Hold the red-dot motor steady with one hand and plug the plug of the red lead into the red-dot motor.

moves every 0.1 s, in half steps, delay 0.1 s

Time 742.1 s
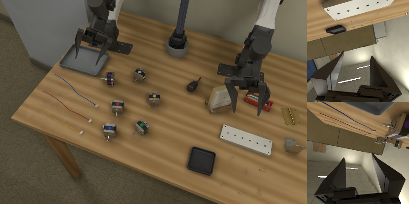C556 R444683421480532407591540494075 L583682361471535411579456457075

hold
R500498493500502496500 L499494498
R501494483497504488491 L498486494
R499486465494510473500 L498472485
R502478444489514457492 L496456479
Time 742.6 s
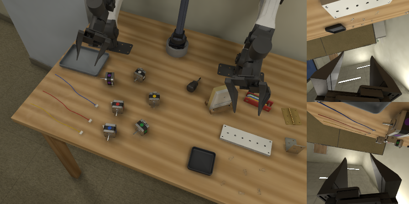C556 R444683419480532407593535492066 L583680360471534411579456457075

R503478434492520446500 L493444474
R508480434497522440489 L491438470502502499494
R510488444506522439500 L481444470503506498500
R515492457514524439489 L464450469508512497494
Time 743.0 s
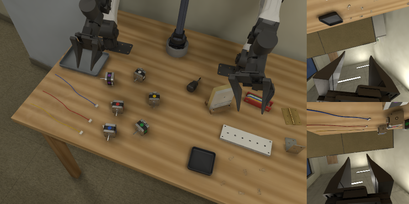C556 R444680408480536409598502479047 L581669355470534411579456457069

R517496468521526439500 L439464470514518496500
R518500472524528440492 L411478476520528494496
R518504472526530443500 L392494483523534492500
R518504472527532445500 L381504488525536491500
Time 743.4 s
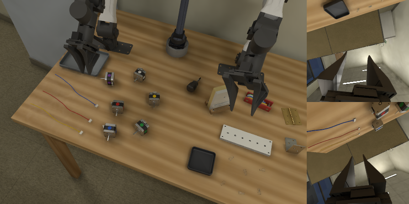C556 R447679401483554418587469461028 L569663350460543419571459443059

R516504469528536447500 L376512496527536490500
R515504467529540448500 L377518505526536488500
R511506465530542450500 L382522511526534488500
R510508463529544453497 L383524517524534489500
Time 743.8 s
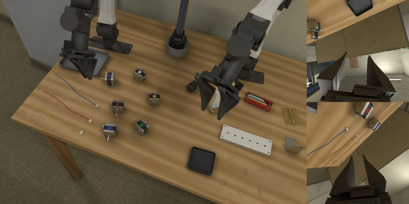C556 R450679395486573433561452436028 L546665349447558438553466422059

R509514461529546456497 L384528526523532488500
R505518459531548459500 L384532534523532488500
R504522457532548461500 L388536540522530486500
R502524458532550465500 L391540545520530487500
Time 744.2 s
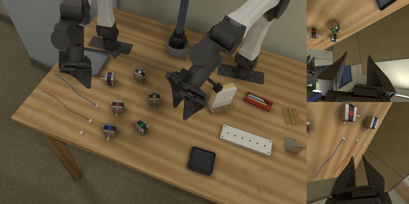C556 R451682387491587451524454414025 L524670353441569459534475409059

R500530460532554468500 L394546553520530487500
R496534460534556471500 L403552559520530487500
R494540461535556473500 L409556565519528485500
R494544464535556477500 L416558570519528485500
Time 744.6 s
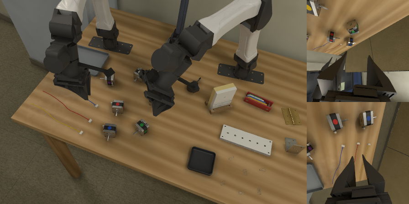C556 R450687378496596473484472405025 L504678363441578480514485402059

R495550470533552481500 L423560573519526485500
R493556474531548485500 L427562575516526485500
R495560482524538489500 L436562567513522487500
R498562489516524495500 L447560555511516491500
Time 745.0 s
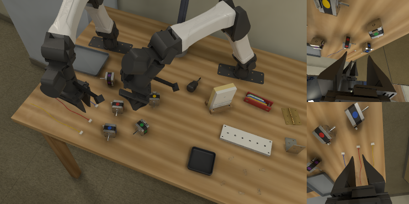C556 R449697373502600493452495412025 L490689376447585498497495400059

R500556496508512497500 L461552539507512493500
R502542499 L476538522
R502526499502502499500 L488524510503502498500
R500514500
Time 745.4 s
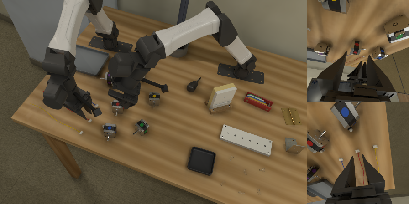C556 R449706372503600498446500416025 L483697383450587504490499400059

R500508500 L494504502
L496502500
R502504499
hold
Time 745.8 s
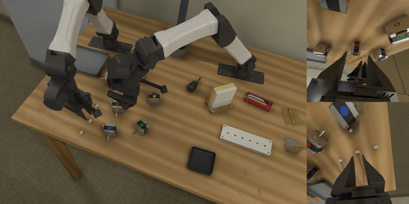C556 R448707372503600498446500416025 L483698383450587504490500400059

hold
hold
R499508498 L495508503
R499512498497502499497 L489514505503502501500
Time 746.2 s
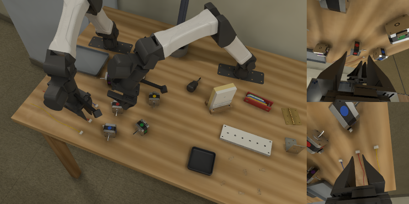C556 R448707372503600498446500416025 L482698383450587505490500400059

R498520501 L482522505504502502500
R496524505496504500500 L474530507505504504500
R495520503 L472534508
R497514502 L473534510502504503500
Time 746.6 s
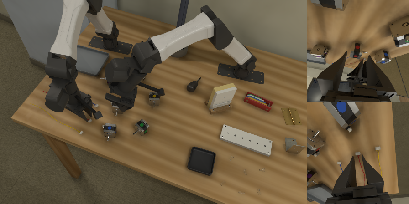C556 R448711373502600497445499417022 L479703384450586507488501401059

R497508499497502499500 L479528508502504503500
L484518505
L490512504504502502500
L492506503
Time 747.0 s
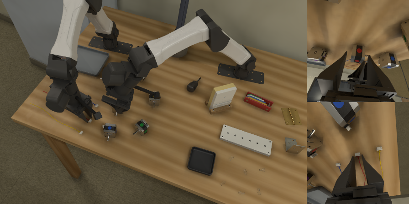C556 R447713373502600496444498417022 L476707385449585509487502401059

hold
L496502500
L497502502500500500500
L498502501
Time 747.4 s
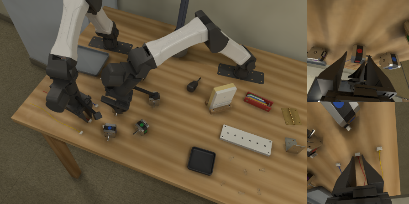C556 R447713373502600496444498417022 L475708385448585510486503401059

hold
hold
R501500494 L500502500500500500460
R505502492499500498500 L500502500500500500460
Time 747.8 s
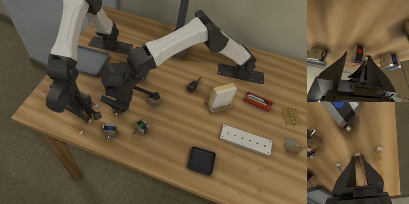C556 R447713373502600496444498417022 L475708385448585510486503401059

R503504493 L498502501500500500460
L498502501502500499490
R501504497500500500500 L498502501500500500490
L498502501500500500490
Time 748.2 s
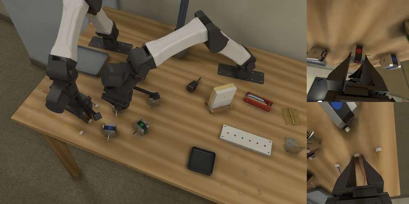C556 R448714372503600496445498417022 L475708385449585510486503401036

R501502497 L500502500
hold
hold
R501500497500500500478
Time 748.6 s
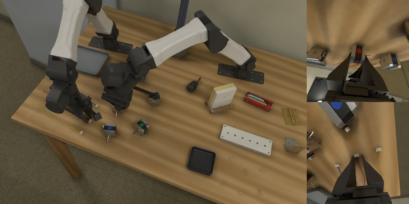C556 R448714372503600496445498417022 L475708385449585509486503401036

hold
hold
R500502500
hold
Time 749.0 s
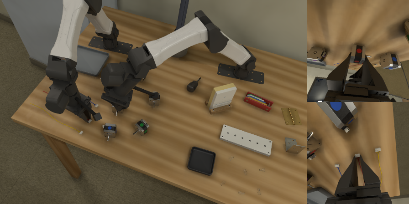C556 R448714372503600496445498417013 L475708385449585509486503401036

hold
L498490501
L497476499
L493456497497502502500
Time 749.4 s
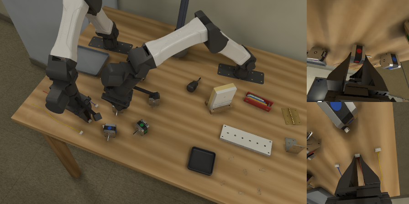C556 R448714372503600496445498417013 L476707385449586510486503401036

L484442494490504506500
R500494500 L474438488480510513500
R500482500 L462442484469516518500
R501462502 L453442482458520520500
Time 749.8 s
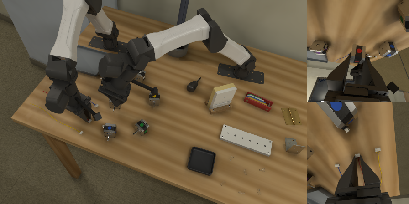C556 R448713372503600496445498417013 L473698384447585505482495402036

R499442506 L443438482451522524500
R491430520502498496500 L440444481448522526500
R484432538504496495500 L443456482447520524500
R476444563507492493500 L448468486445518525500
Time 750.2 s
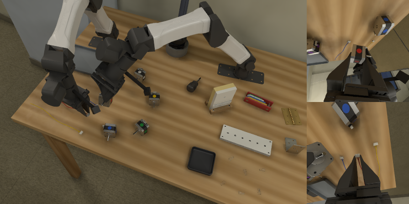C556 R447703374504600497445500416013 L465690382437577490472465411036

R473460581508490490500 L456476490443518527500
R473478595510490486500 L465480496442516528500
R478490599509490485500 L472480501441512526500
R489496595506490484500 L483480506441508526500
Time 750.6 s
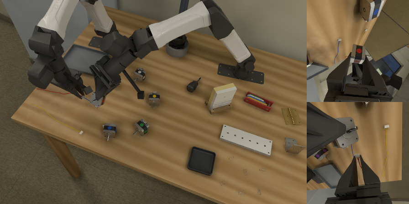C556 R442696390510599504450508414013 L459690381426562474469434431036

R502500582505490485500 L494476509439506527500
R521500548502494489500 L510470515442504528500
R535498518502496492500 L523462521440500529500
R545494493 L538456523443496529500
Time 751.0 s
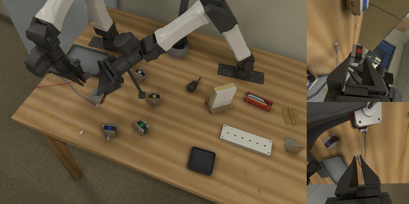C556 R443696402517598507455515412013 L460690384418540459476411461036

R551494479 L547452522448492526500
R555492475 L545454519460492523500
R552492477 L536458512471494518500
R541494483 L523464507484496515500
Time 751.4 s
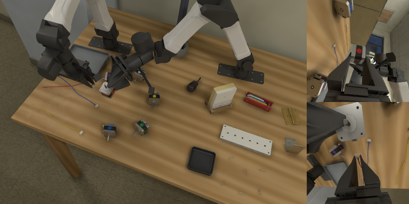C556 R452695399519598508456515411013 L468687389417519448486402487036

R529496489 L513468501489496512500
R517498494 L504472500
hold
R504500500 L500474500
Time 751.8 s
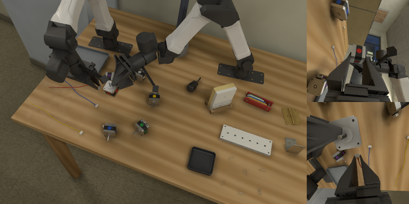C556 R457695397518598507457515411013 L470686389417515446488401491036

hold
hold
hold
R508494497503500501500
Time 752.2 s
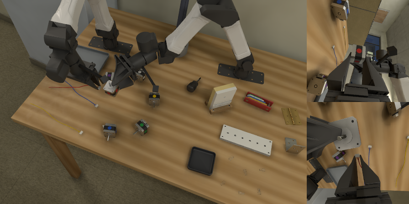C556 R457695397518598508457515411013 L470686390417515446488401491036

R512488497503500505500
R514486496504498507500
R514486496503498508500
R512490497
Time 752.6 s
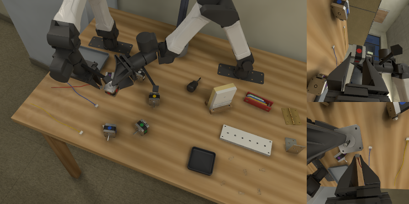C556 R459693396516598509457515411013 L470686390417515446488401491036

R508494497502500503500
R504496500502500503500
R502498499
hold
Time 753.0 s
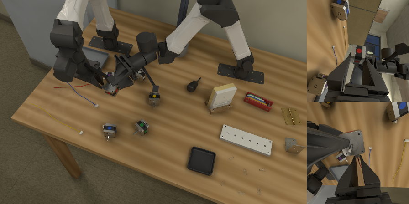C556 R461691396513599510458515411013 L470686390417515446488401491036

hold
R500500500
hold
hold
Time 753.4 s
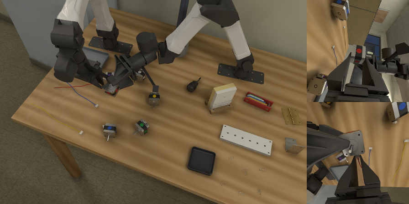C556 R461691395513599510458515411013 L470686390417515446488401491036

R500500500501500502500
R503500498
R503500498500498500500
R505500497
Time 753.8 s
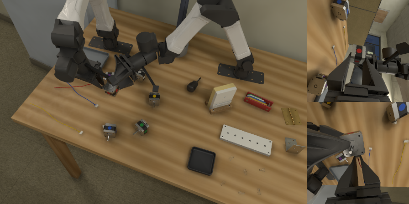C556 R461691395513599510458515410013 L470686390417515446488401491036

R510500496 L497472499496500509500
R513500494499500498500 L497472502496502509500
R516498492497500495500 L489472509498506511500
R520496490497500492500 L484470515499510513500
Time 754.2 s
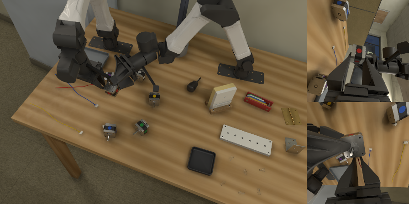C556 R462691395513599510459514410013 L471686390417515446488401491036

R520494490496500490500 L482468516
hold
hold
R529490482492500484500 L473466532498520515500
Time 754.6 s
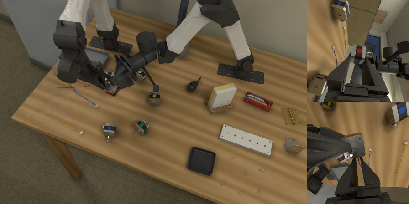C556 R463691394513599510459514410013 L470686390417515446488401491036

R542484473488498477500 L462464548499528517500
R554476466483498470500 L450460563503538519500
R564472459479498463500 L441456578504546521500
R573468454476498458500 L434456590504552521500
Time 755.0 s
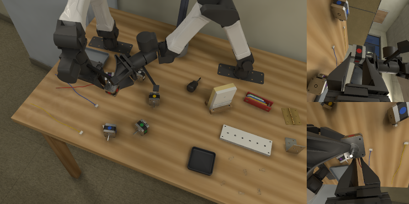C556 R463691394513599510460514410013 L470685391416514447488401491036

R579464450474498455500 L428454600505556523500
R580462447473500453500 L428454600505558523500
R582462446 L427454598
hold
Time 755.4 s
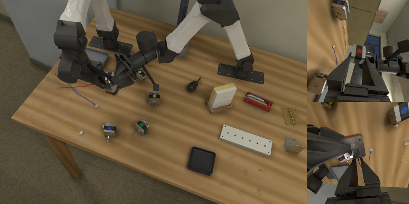C556 R464691394513599510461514409013 L469685392416515448488401491036

hold
L428452596504560526500
hold
hold
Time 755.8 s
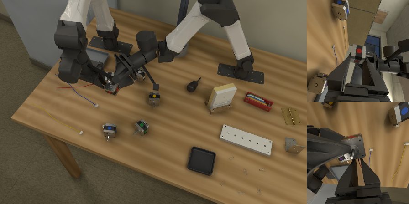C556 R464691394513599510461514409013 L470685392416515447488401491035

R587456440471500447500 L424450608506566525500
R594450435469500444500 L419450618507572526500
R596450434468500442500 L417450619
L417450619507572526500
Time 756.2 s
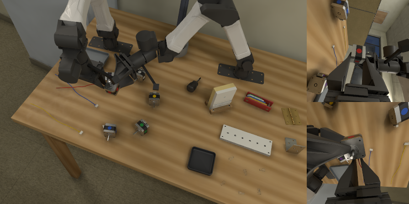C556 R464691394513599510461514409013 L469685393416515448488401491035

L417450619
R594452435
hold
hold
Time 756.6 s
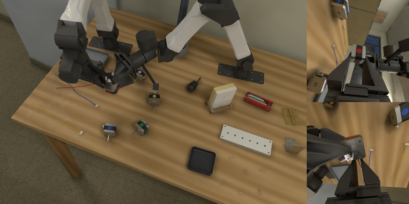C556 R464691394513599510462515409013 L469685393416514448488401491035

R573462444473504453500 L433456588505558523500
R555474456480504465500 L448460559503544519500
R535484469487506475500 L464466532501530516500
R516494480491506486500 L480472510500516514500
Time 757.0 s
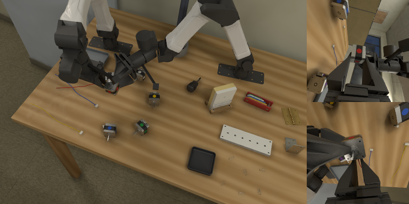C556 R464691395513599511461515409013 L470685392417515447488401491035

R498500494498506497500 L496476490498502511500
R484506505503504505500 L512478474495490508500
R482506509504504507500 L517478470495488508500
R484506508504504507500 L516478476495488508500
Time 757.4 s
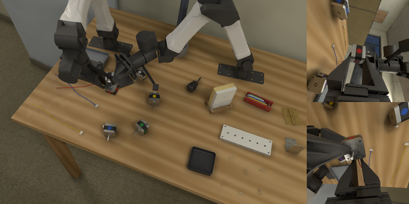C556 R462691395512599511460515410013 L471686390418515445488401491035

R486506509504502507500
L513476480
hold
hold
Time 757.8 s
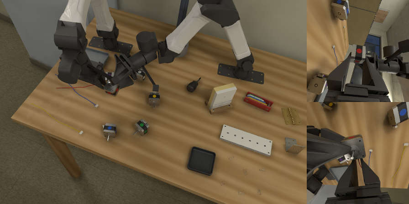C556 R462691395512599511459515410013 L471686389418515445487401491035

R494502506502502503500 L503474493495494510500
R501498502500500500513 L496474500496500512500
R502498499 L494472502
L494472502
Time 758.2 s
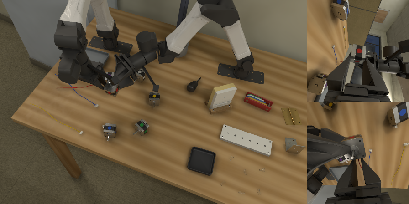C556 R463691394513599510459515410025 L471686389417515446488401491035

R498500501 L496474498496500509500
hold
L497476499496500509500
hold
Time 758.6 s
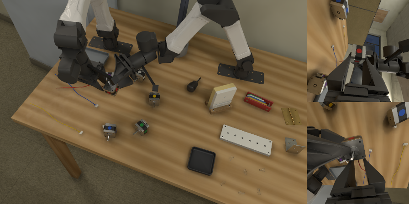C556 R463691394513599510459514410026 L470685390417515446488401491035

R495494503
R488488503500502500503
R473476506
R454464510496500500504 L496476498
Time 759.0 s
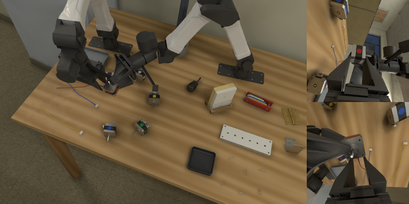C556 R461690395513599510459515410029 L470685390417515446488401491035

R432456517489500502500 L490480495502500506500
R415456523486500504505 L477484491508502505500
R404458532485500507500 L456494483520504502500
R407464536487502506500 L442502475531506497500
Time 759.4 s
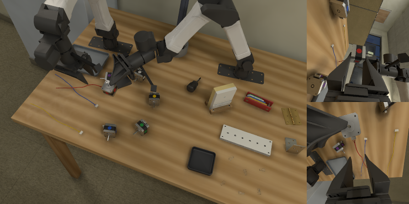C556 R448682398512599503458508410038 L468686389417518448487402487035

R426472533490502506500 L440504472542506492500
R448480526493500504500 L447502469550506489500
R473488517 L460494471553502490500
R488496508498498501503 L474490474552498488500
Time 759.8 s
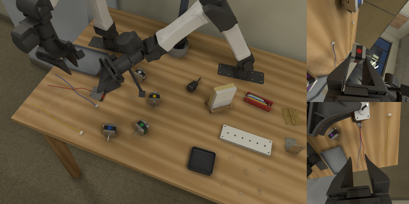C556 R435677403508600497457501410038 L458689384418540460477411460035

L486486478550494489500
L496484483552492488500
L506482487552488488500
L513482494549486488500
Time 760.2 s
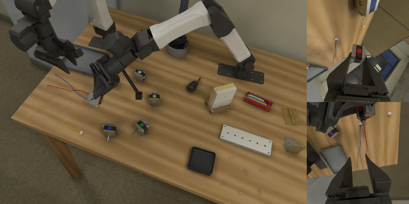C556 R434677403508600497457501410041 L457689381425561474470434431035

L522488498549486488500
L530498502549484488500
L536510508549482488500
L540518510546480487500
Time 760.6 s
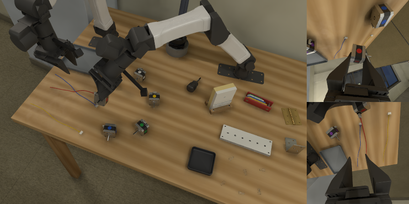C556 R434677403508600497457501410041 L463690381435575490472465411035

L539522513546480487500
L534522512540482489500
L524530511531486492500
L515536505520490494500
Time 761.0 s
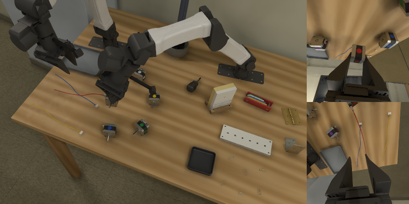C556 R434677403508600497457501410041 L472695384444582505482494402035

L507542503511494498500
L498538501506496501500
L498532501503498501500
L497518502501500502500
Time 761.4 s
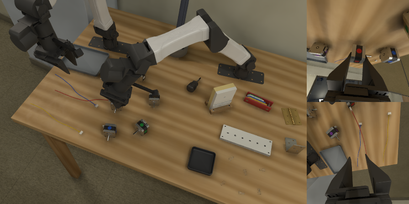C556 R434677403508600497457501410041 L475704385447584509486502401035

L497516499500500500500
L499514498500500500500
L497510499500500500500
L496508500501500502500
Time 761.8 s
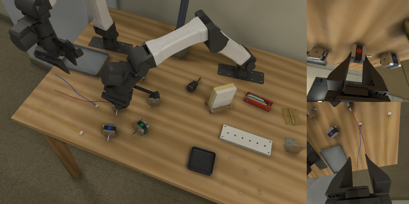C556 R434677403508600497457501410041 L476707385449586510486503401035

hold
hold
hold
L497502499500500500523
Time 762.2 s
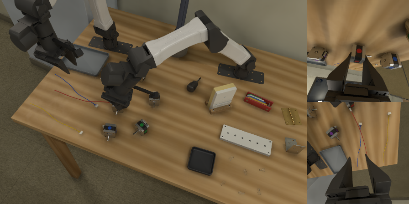C556 R434677403508600497457501410041 L476707385449585510486503401035

hold
hold
hold
hold
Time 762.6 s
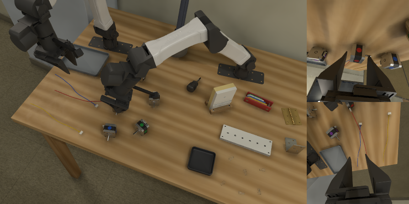C556 R434677403508600497457501410041 L475707385449585510486503401058

L503496498
L508488497
L518474498
L528458499
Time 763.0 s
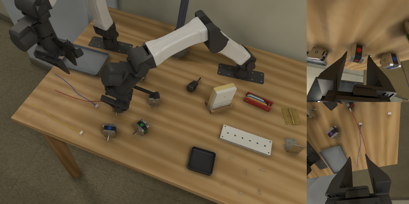C556 R434677403508600497457501410041 L476706385449585510486503401058

L539442499
L549432499
L552432503
L552438507
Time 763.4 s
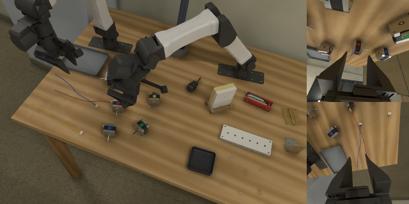C556 R434677403508600497457501410041 L484696384449585509487503401058

L543452508
L531464508
L518480505
hold
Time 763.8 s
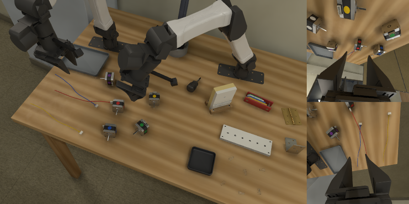C556 R434677403508600497457501410041 L491687385449585509487503401058

hold
hold
hold
hold
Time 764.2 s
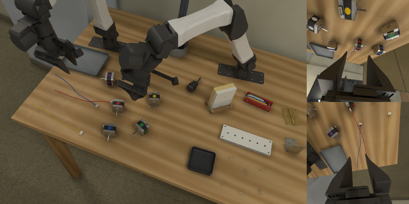C556 R434677403508600497457501410041 L491687385449585509487503401058

hold
hold
hold
hold
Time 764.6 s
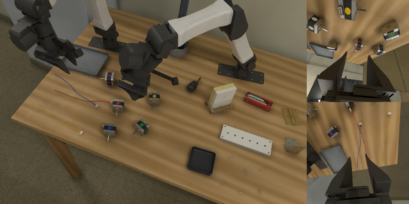C556 R434677403508600497457501410041 L491687385449585509487503401058

hold
hold
hold
hold
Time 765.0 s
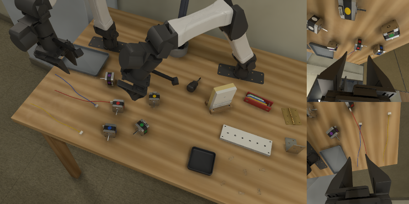C556 R434677403508600497457501410041 L491687385449585509487503401058

hold
hold
hold
hold
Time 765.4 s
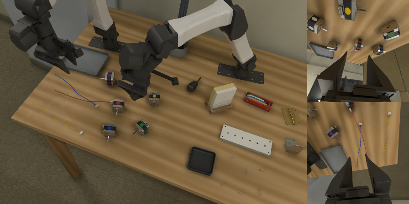C556 R434677403508600497457501410041 L491687385449585509487503401058

done
